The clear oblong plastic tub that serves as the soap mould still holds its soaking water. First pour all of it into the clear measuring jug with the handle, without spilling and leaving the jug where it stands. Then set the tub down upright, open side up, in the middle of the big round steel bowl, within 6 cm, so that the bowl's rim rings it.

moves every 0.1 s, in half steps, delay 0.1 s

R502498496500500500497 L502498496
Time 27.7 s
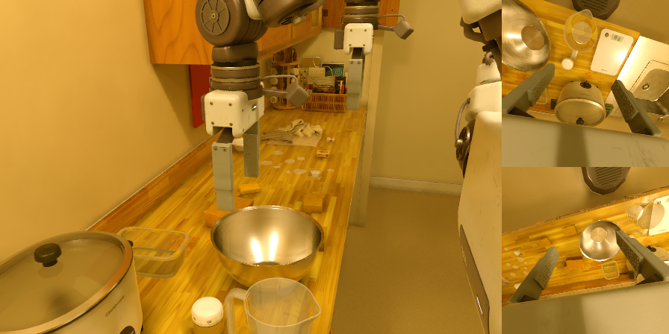C522 R549548446500600500470500404104e612481445 L494564380500600500470500404104e534478322

R504500502500500503500
R509504511501498507494e521510509
R517510530504496515500e546524521
R527518548506494523497e576538528
R531522562506494532500e596558537 L504498499
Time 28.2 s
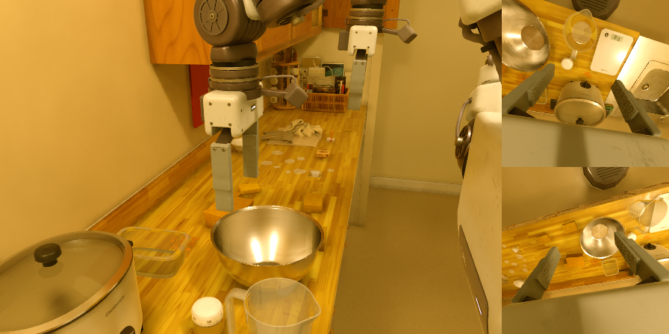C522 R552550451491600502473499404094e622486449 L493564379500600500470500404104e534478322

R533526571507492536497e608574535
R535528575508492538500e608586532
R533528577509492539497e605592522
R529528575509492539500e598602520
R526530575511492538497e590602508
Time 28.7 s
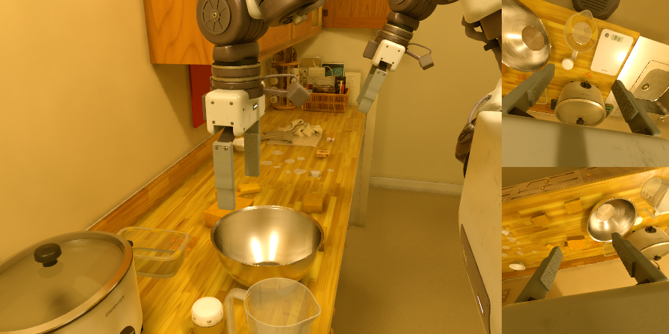C522 R559557469462592505480497402088e644503455 L494564380500600500470500404104e534478322

R525532576511492538500e578608505
R524532579509492539497e571618503
R521532579508492538500
R519534578508492538497
R513536575508492538500
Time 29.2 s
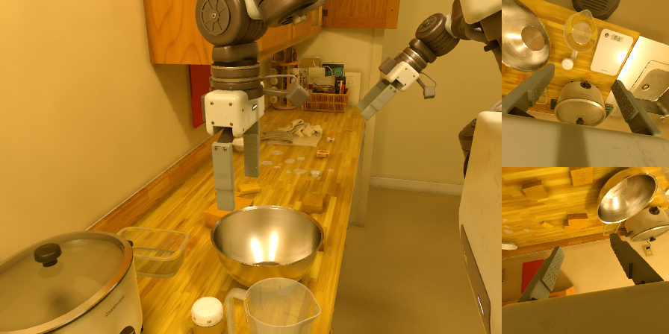C522 R565565488433574506489498401081e663531457 L494564380500600500470500404104e533478322

R507540577509494539496
R497546578509494539500
R486552577508494538497
R467558569507494533500
R448564559506496529497
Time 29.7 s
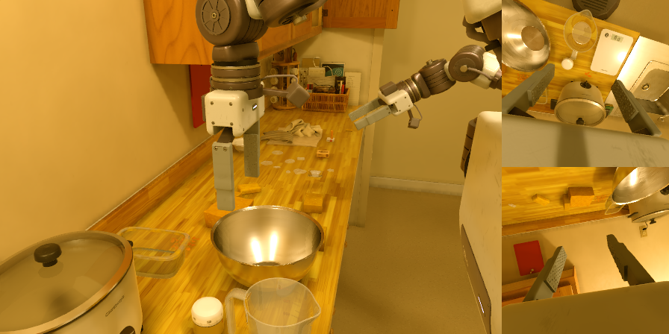C522 R563577508412548504496502400072e668555457 L494564380500600500470500404104e533478322

R429564543502498522500
R417560525502500514497
R408556509
R404554497499502498497
R402548486496502493500
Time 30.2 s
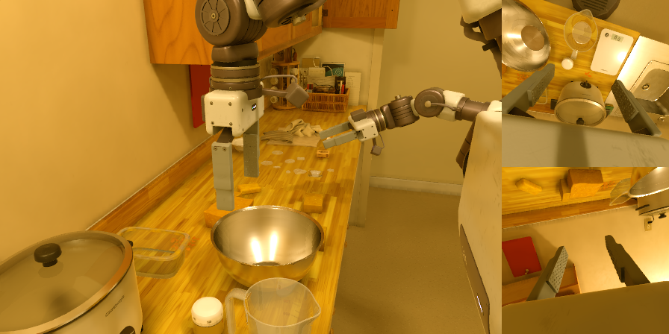C522 R540594516407536503498503400063e655567470 L494564380500600500470500404104e533478322

R400544480497504490497
R400542474497504487500
R400540471496504485497
R399540467496506483500
R400536464496506483497
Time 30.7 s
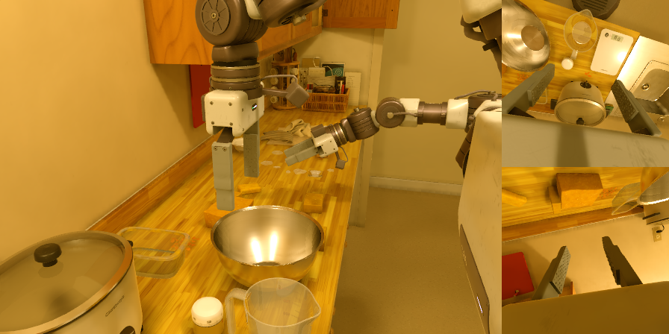C522 R514605510411546503496500400057e635563482 L494564380500600500470500404104e534478322

R401534460495506481500
R403534459495506478497
R403532456495506478500
R402528454495504478497e367468515
R405526455495504478500e362464506
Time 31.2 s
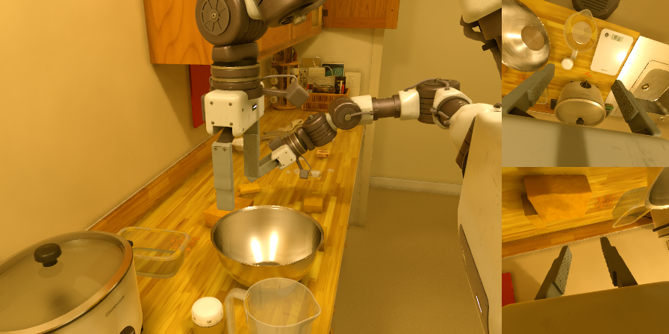C522 R488614500421561504491496400047e606556490 L494564380500600500470500404104e534478322

R405524452496506477497
R406526451495506475500
R405524449494506477497
R405522449494506477500
R407522448495506475497
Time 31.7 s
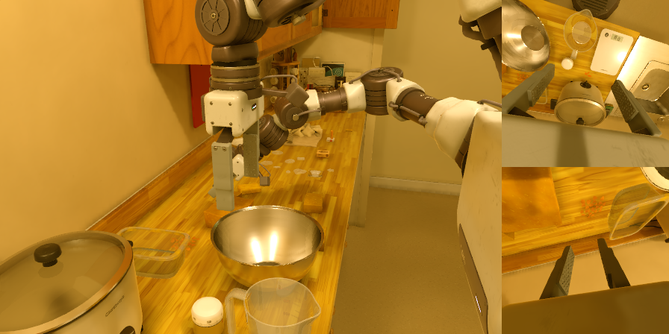C522 R463621489435576504486492401041e571549485 L494564380500600500470500404104e534478322

R408522446495506473500
R407518445494506474500
R413518445495506475500
R423516452495504478500e361510371
R441512461496504483500e382518369
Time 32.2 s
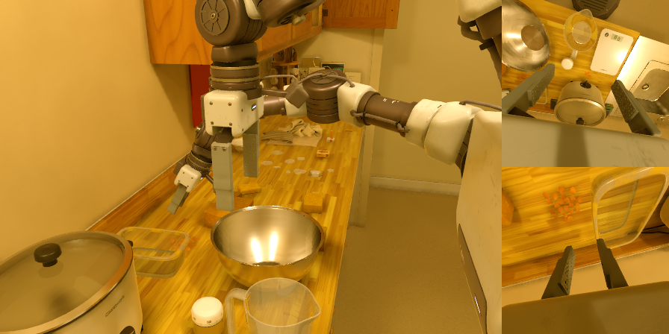C522 R441627476454589501480490403038e534549462 L493564380500600500470500404104e534478322

R457502473499504490500
R477498482500502494500
hold
hold
hold
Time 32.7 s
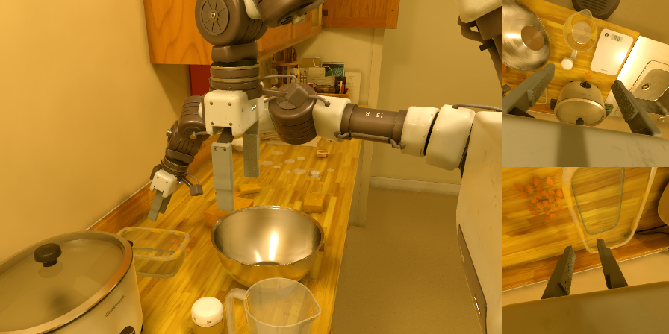C522 R434627473459591501478491403038e522552446 L494564379500600500470500404104e534478322

hold
hold
hold
R506506495
R508518494
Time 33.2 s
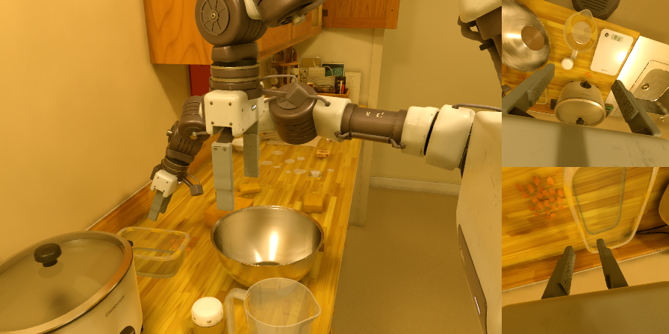C522 R434628473459591501478491403038e522553446 L493564380500600500470500404104e534478322

R509538492
R509552492
R508558491501502502500
R505556491
R504542492
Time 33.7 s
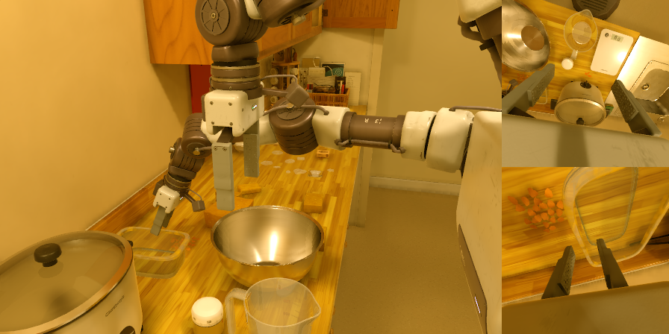C522 R434641472458591501477491403038e522560447 L494564380500600500470500404104e534478322

R505528493
R505510493
hold
hold
R507498496500500500462
hold
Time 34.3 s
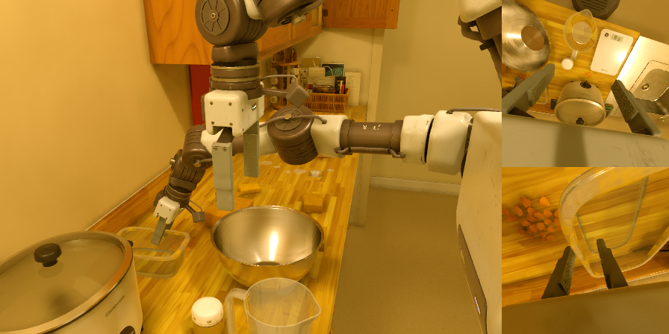C522 R434645472458591502477491403038e521563445 L494564380500600500470500404104e534478322

hold
R506496495
hold
hold
hold
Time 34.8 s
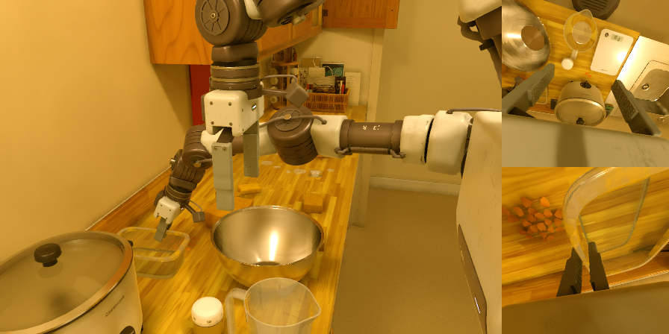C522 R434645472458591501477491403010e521564445 L494564380500600500470500404104e534478322

hold
hold
hold
hold
hold
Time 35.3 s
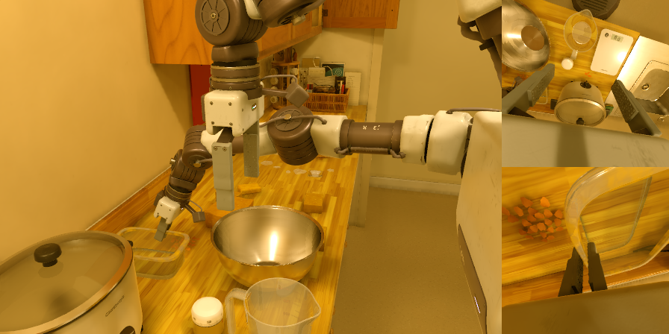C522 R434645472458591501477491403010e521564445 L494564380500600500470500404104e534478322

hold
R506486495
R506472495502500499500
R506448495
R506430495
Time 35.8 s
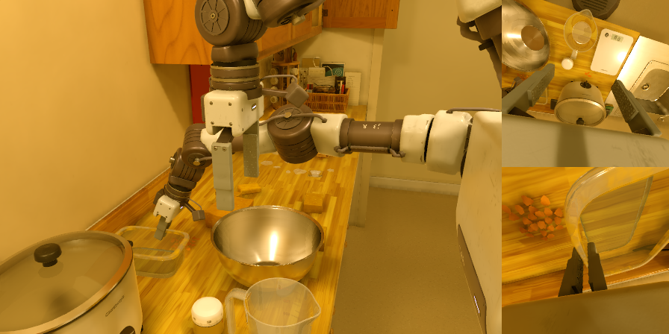C522 R434642472459591502477492403010e521560445 L493564380500600500470500404104e534478322

R507416496
R509420495497500500500
R508436494e498468491
R505460493e496480493
R505478496e497494490
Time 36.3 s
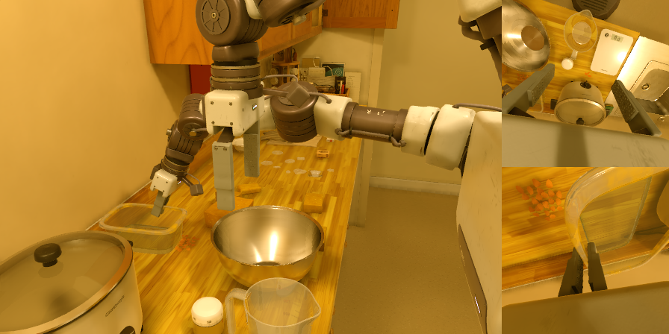C522 R434626472459591501477491403010e522551446 L494564380500600500470500404104e534478322

Re495504491
hold
hold
hold
hold
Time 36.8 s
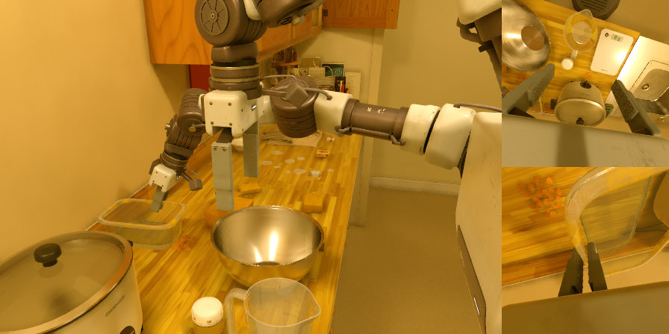C522 R434623472459591502477491403010e522549446 L493564380500600500470500404104e534478322

R508490494
R509482492
R514470488498496501500
R521460482498494501500
R538452474497490500500
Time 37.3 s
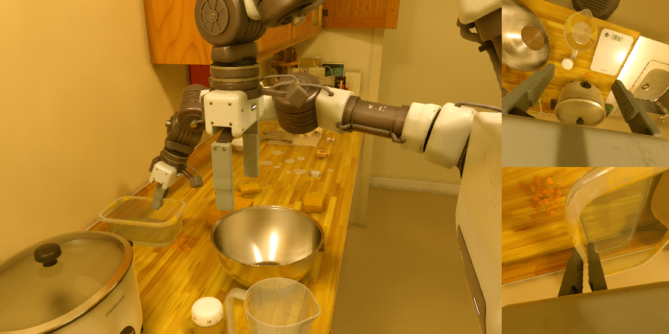C522 R435620471459591501479491403010e525545450 L493564380500600500470500404104e534478322

R553450461497486500500
R570452447496480498500
R582454436494474500500
R590460430493472498500e566466554
R596466425495470497500
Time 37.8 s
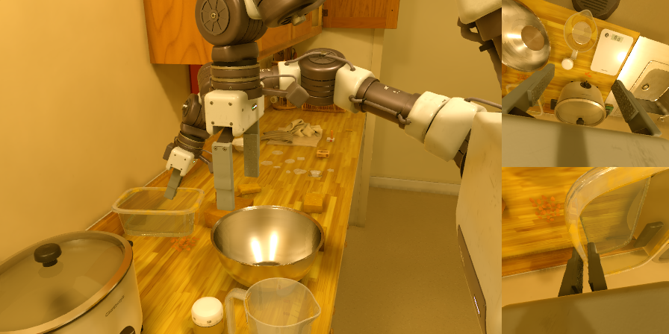C522 R448610461459591494492490401010e539536463 L494564380500600500470500404104e534478322

R595472420493470495500
R597476419493470495500
R598480421492470494500
R599482419492468494500e542490522
R599484419492468494500e537488516
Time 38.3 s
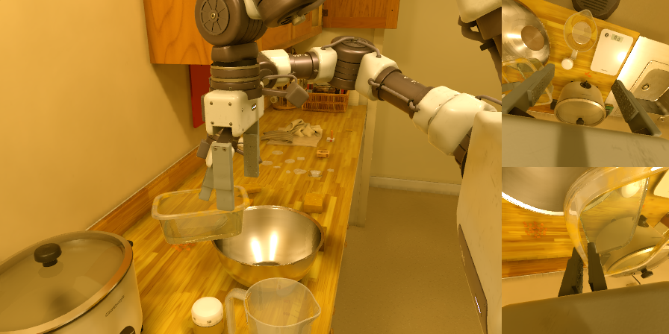C522 R473603441466592479519485403010e557530475 L494564380500600500470500404104e534478322

R601488418494470492500
R598490418494470492500
R598492418492470491500
R598494418494470490500
R599498419494470490500e507492499
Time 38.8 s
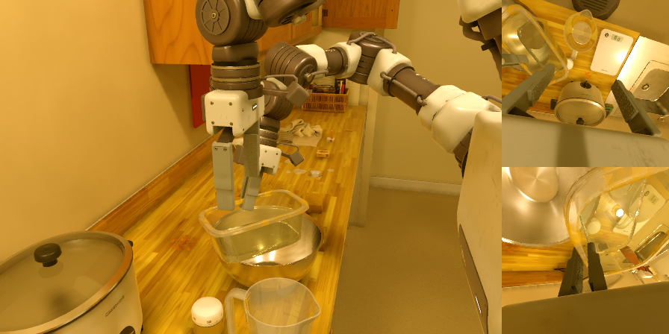C522 R498600421478592468543479412010e564529478 L494564380500600500470500404104e534478322

R598500421494470490500
R595500423495472488500
R586502431495476488500
R573504441497478490500
R558506451495482491500
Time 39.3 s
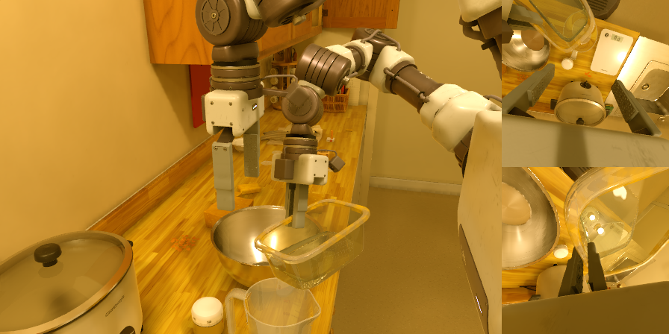C522 R520601404494592462560473425010e564528477 L494564380500600500470500404104e534478322

R546506461496486493500
R532506473498492494500
R520504483499494498500
R509502489e498496494
R505500493499498498500
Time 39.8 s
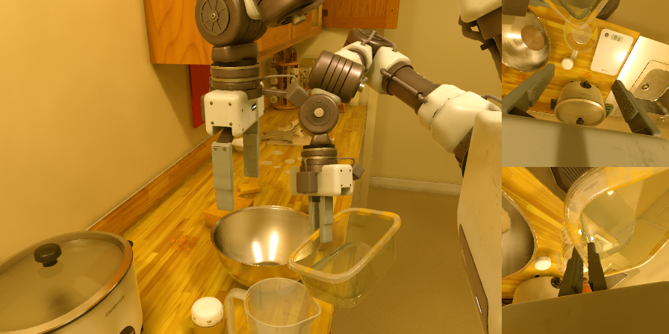C522 R528603397501592460566470431010e561528476 L494564380500600500470500404104e534478322

hold
hold
hold
hold
hold
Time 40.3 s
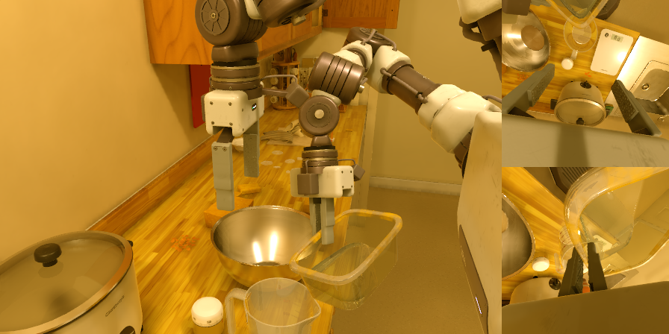C522 R528603397502592460566469431010e561527476 L494564380500600500470500404104e534478322

R503496495
hold
R503496495
hold
hold
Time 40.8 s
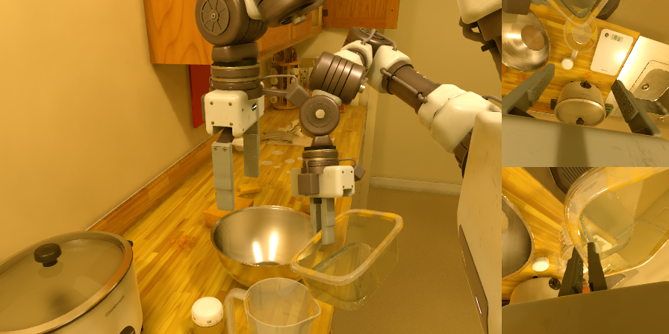C522 R529603396502592460566469431010e561527476 L494564380500600500470500404104e534478322

hold
R503498497499502496500
R505498496499504490500
R506498495497504484500
R505498493496504480500
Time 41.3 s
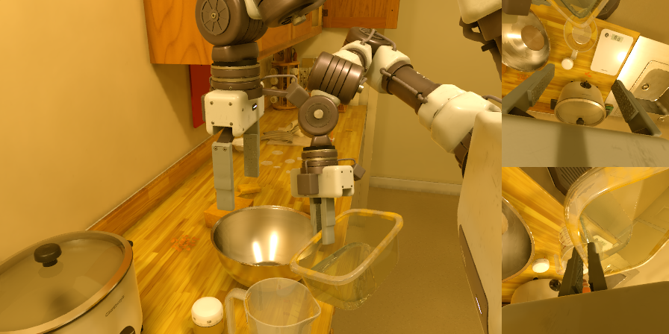C522 R529603396504592460564467430010e561527476 L494564380500600500470500404104e534478322

R505498493495504478500
R505498493495504478500
R506498495496504480500
R506498495497504481500
R505496493496504483500
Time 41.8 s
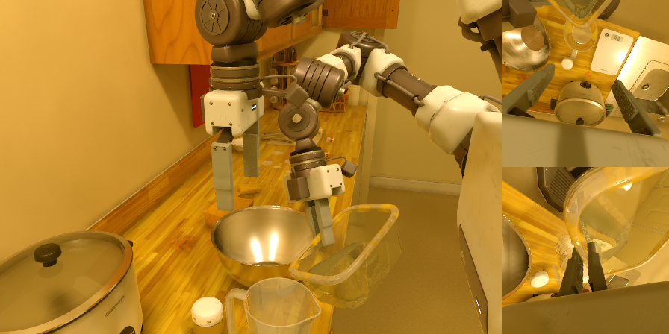C522 R530603396520588456553453430010e556529474 L493564380500600500470500404104e534478322

R505496493494504484500
R505496493494504484500
R505496493497504484500
R503496495497504484500
R503498495494502484500
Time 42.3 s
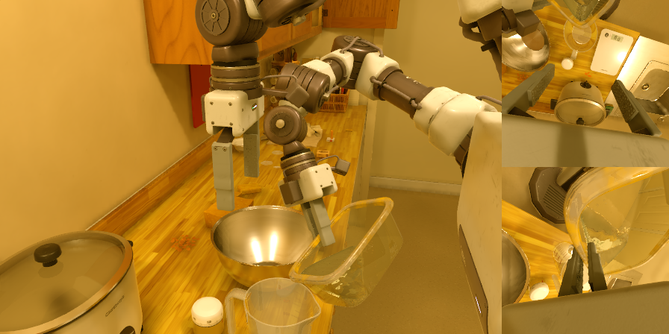C522 R531603395530583453544444430010e554531473 L494564380500600500470500404104e534478322

R503498495494502484500
R503496495494504484500
R503496495496504485500
R502496493494504484500
R502496493496502483500
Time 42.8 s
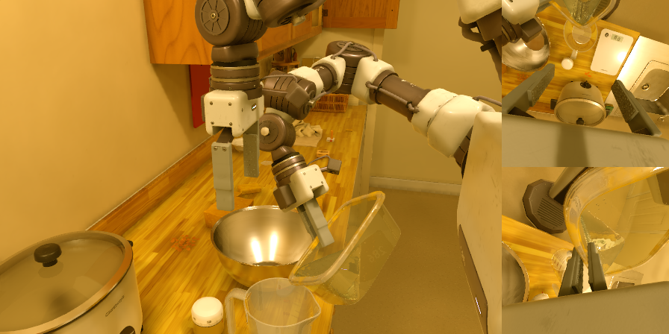C522 R531603394540575448533435431010e550534472 L494564380500600500470500404104e534478322

R500496494496504483500
R500498494494504484500
R502498496494504484500
R502498496494502484500
R500498494494502484500
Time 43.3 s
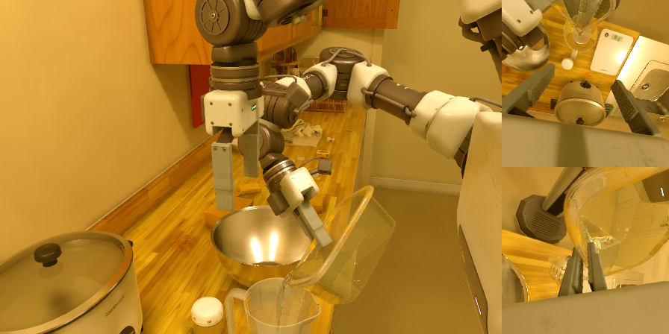C522 R531602394548567444522429433010e547537471 L493564380500600500470500404104e534478322

R499498496494504484500e485504489
R499496496494504484500
R499496496494504484500
R499496496493504482500
R499496496493504482500
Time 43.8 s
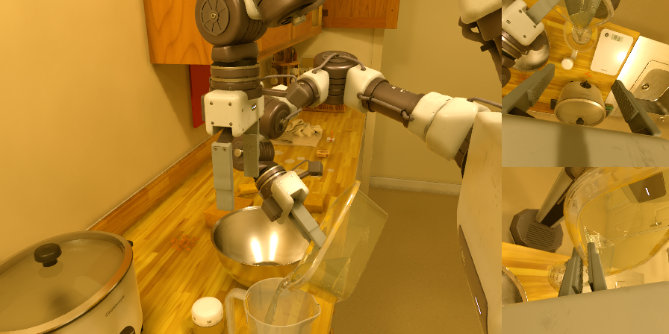C522 R530602393556556439508423437010e544540469 L494564380500600500470500404104e534478322

R499496496492504481500
R499496496493504480500
R496498495493504480500
R496496495493504480500
R496496495490504479500
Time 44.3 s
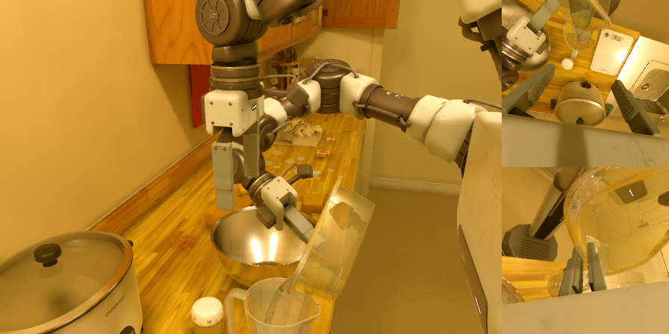C522 R529602393563542434492419442009e540544467 L494564380500600500470500404104e534478322

R495494497491506476500
R493494498489506475500
R493494498489506475500
R493494498489506475500
R493492498489504475500
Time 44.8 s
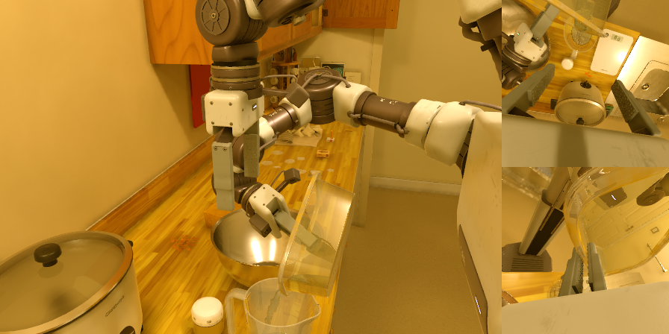C522 R527601393566524429475418449009e536548464 L494564380500600500470500404104e534478322

R493490498488504476500
R495492497490504482500
R497494497494504487500
R500496497
hold
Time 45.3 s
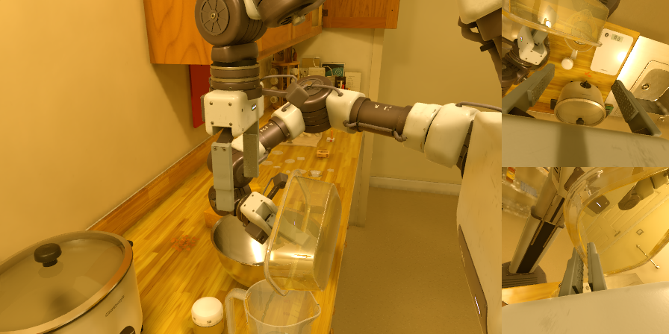C522 R525599394566505425457420457009e533552460 L493564380500600500470500404104e534478322

hold
hold
hold
hold
R503498495
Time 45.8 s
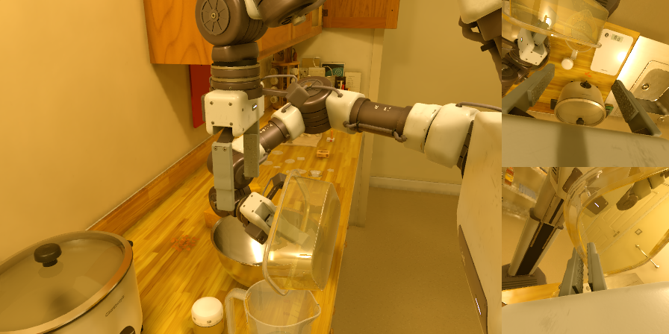C522 R525599394566505425457420457009e532552460 L494564380500600500470500404104e534478322

hold
hold
hold
hold
hold
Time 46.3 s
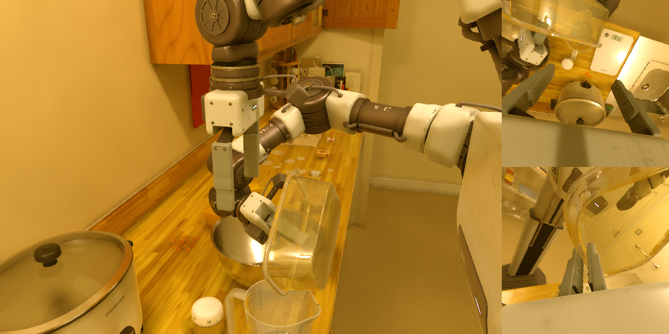C522 R525599394566505425457420457009e533552460 L494564380500600500470500404104e534478322

hold
hold
R505498493503500503500
R508498494505500509500
R510498494508500516500
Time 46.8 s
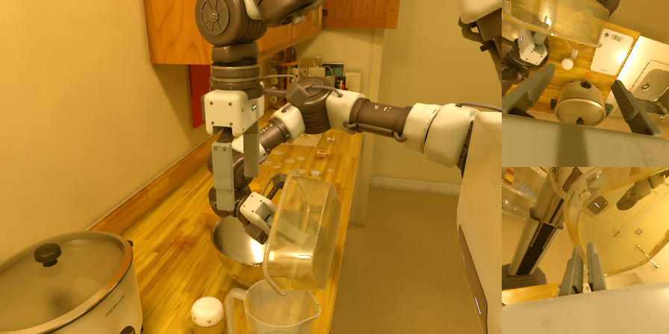C522 R525599394566507425458420456009e533552461 L494564380500600500470500404104e534478322

R512498493511500525500
R512498495514500532500
R512500498517500536500
R507500505518500534500
R503502513517500536500e531460518
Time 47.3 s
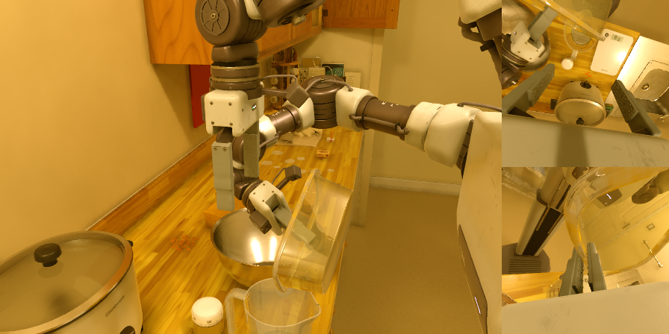C522 R527599394561531427478418447009e542550469 L494564380500600500470500404104e534478322

R497502521517500536500
R495504528517500536500
R490506535518500537500
R486506543518500537500
R483506548518500534500
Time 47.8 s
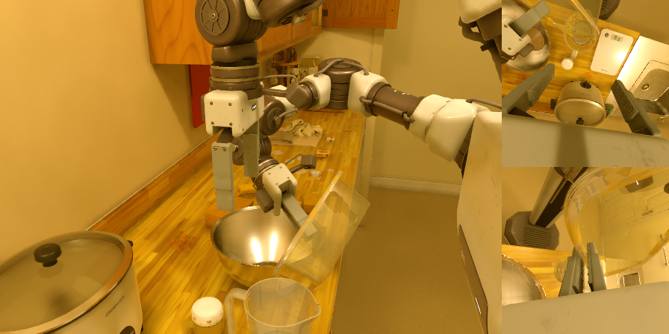C522 R525601401547559434504424435009e551540474 L494564380500600500470500404104e534478322

R480508554518500534500
R477508556518498537500
R473508562518498537500
R470508567518500534500
R467510569518500534500
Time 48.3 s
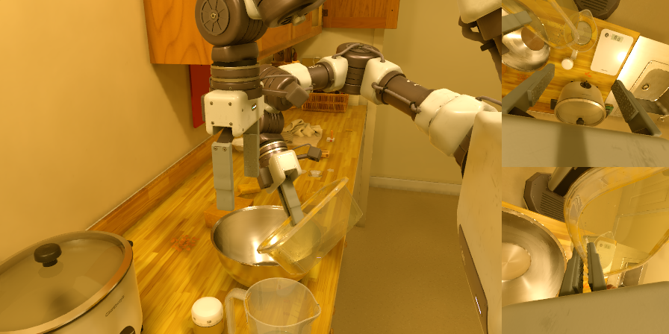C522 R519603416525579445526439425009e561534478 L494564380500600500470500404104e534478322

R464510572518500537500e536488512
R462510576518500537500e541490515
R461508577518500537500
R461508577518500537500
R459510576518500537500
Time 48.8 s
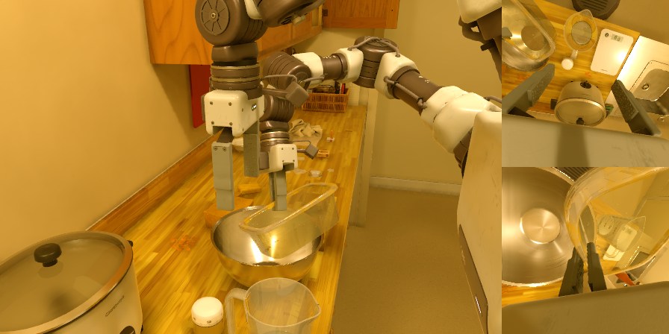C522 R511606434501590456540460418009e569532481 L494564380500600500470500404104e534478322

R458510574518502537500
R458510572518502537500
R462516566518500534500
R473546546512500524500
R485578526
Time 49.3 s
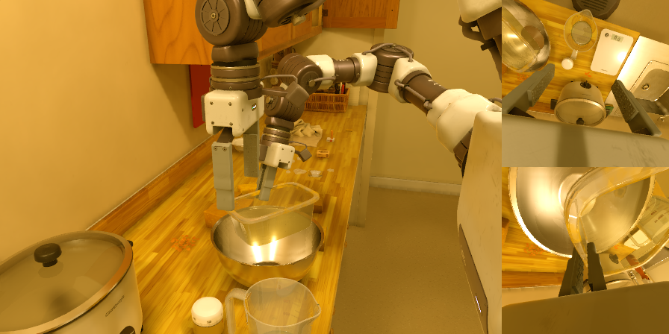C522 R500609453473592471549487414009e580537486 L494564380500600500470500404104e534478322

R495598509501500504500e491540505
R498598501
R502586496
R503566495
R503546495
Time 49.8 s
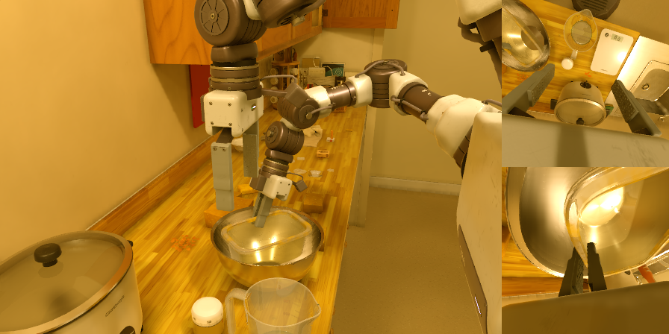C522 R498632457468591473549491413009e579548487 L493564380500600500470500404104e534478322

R503530495
R502516496
hold
hold
L500500497
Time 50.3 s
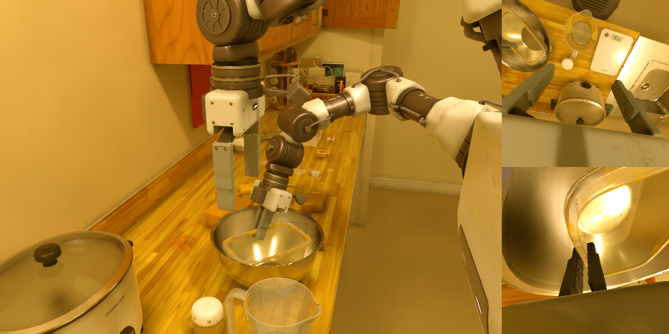C522 R498637457468590472549491414009e578550487 L494564380500600500470500404104e534478322

hold
hold
hold
hold
hold
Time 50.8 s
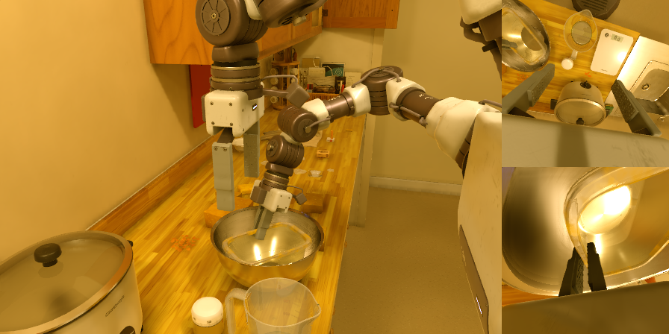C522 R498637457468590472549491414009e578550487 L494564380500600500470500404104e534478322

hold
R502504496503502500523
hold
hold
hold
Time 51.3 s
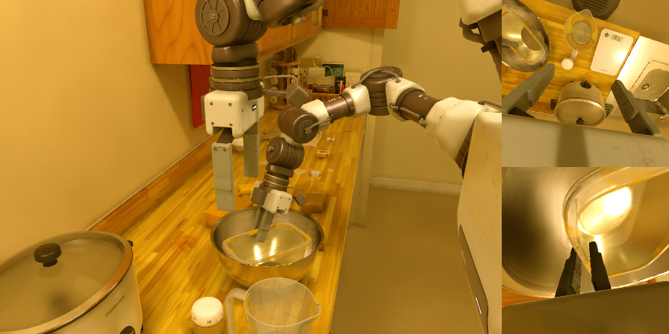C522 R498638457468591473549491413019e578550487 L493564380500600500470500404104e534478322

hold
hold
R503496497
R502486499
R500472500
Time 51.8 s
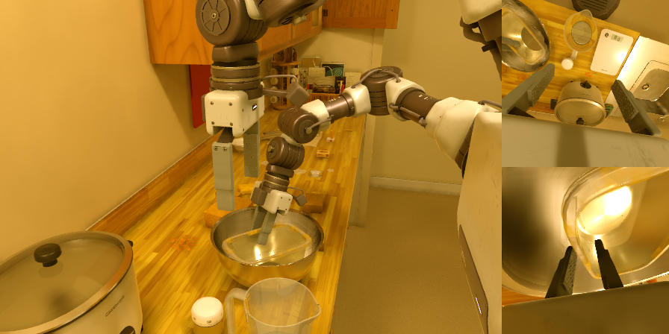C522 R498638457468591473549492413032e578550487 L494564380500600500470500404104e534478322

R498448501
R497426503e502464496
R498408504
R498402504500500500514
R497402505
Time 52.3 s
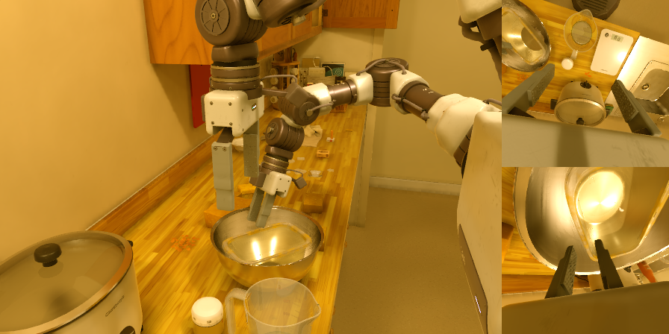C522 R497622458467591473549492413032e581542487 L494564380500600500470500404104e534478322

R497410505500500497528
R497432503
R499456498
R500480497
hold
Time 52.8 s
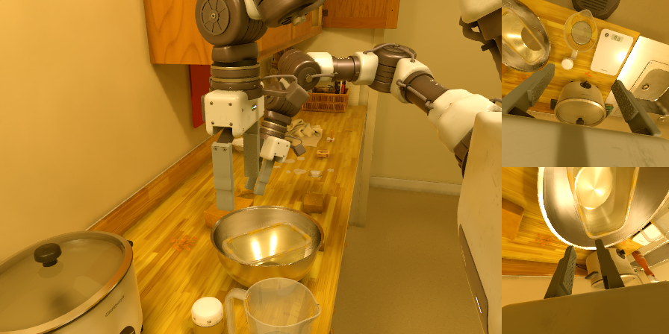C522 R497605459468591473549491413037e580536486 L494564380500600500470500404104e534478322

hold
R503498497
hold
hold
hold
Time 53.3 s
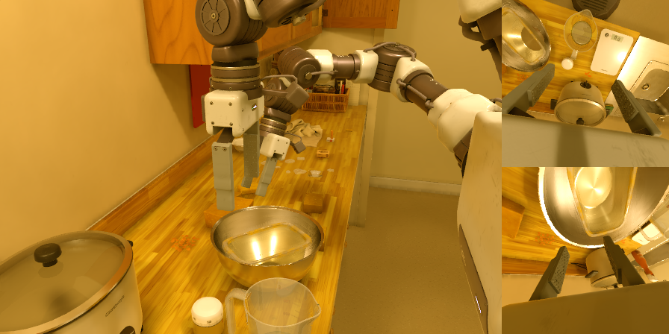C522 R497604459468591473549491413060e580536485 L494564380500600500470500404104e534478322

hold
hold
R500498500
hold
hold
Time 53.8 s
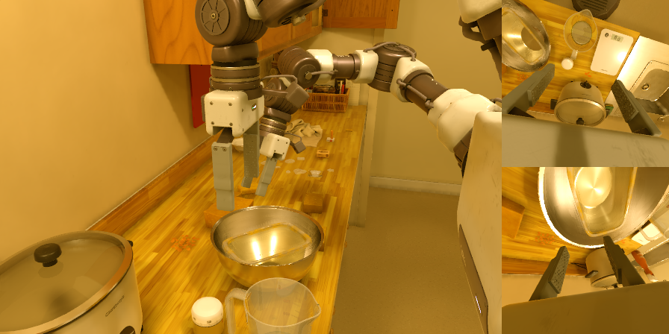C522 R496604460468591473549491413060e580536485 L494564380500600500470500404104e534478322

hold
hold
hold
hold
hold
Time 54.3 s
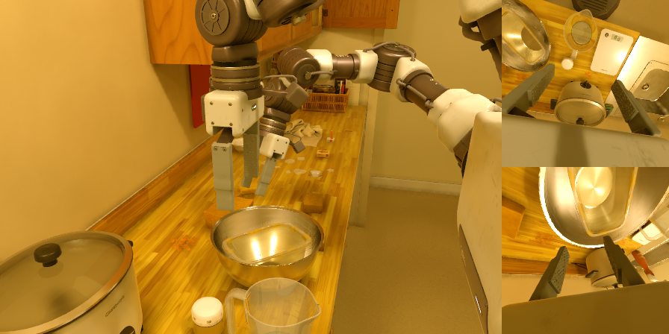C522 R496604460468591473549491413060e580536485 L494564380500600500470500404104e534478322

hold
hold
hold
hold
hold
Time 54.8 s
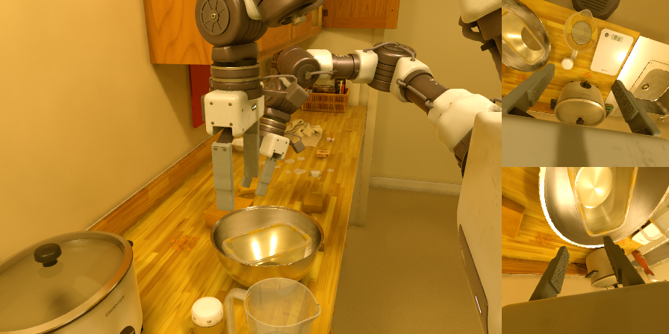C522 R496604460468591473549491413060e580536485 L494564380500600500470500404104e534478322

hold
hold
hold
hold
hold
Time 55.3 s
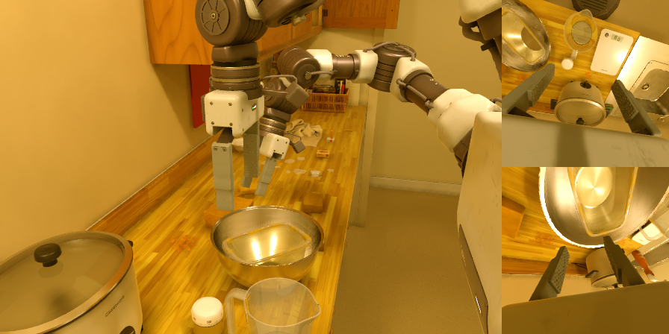C522 R496604460468591473549491413060e580536485 L494564380500600500470500404104e534478322

done
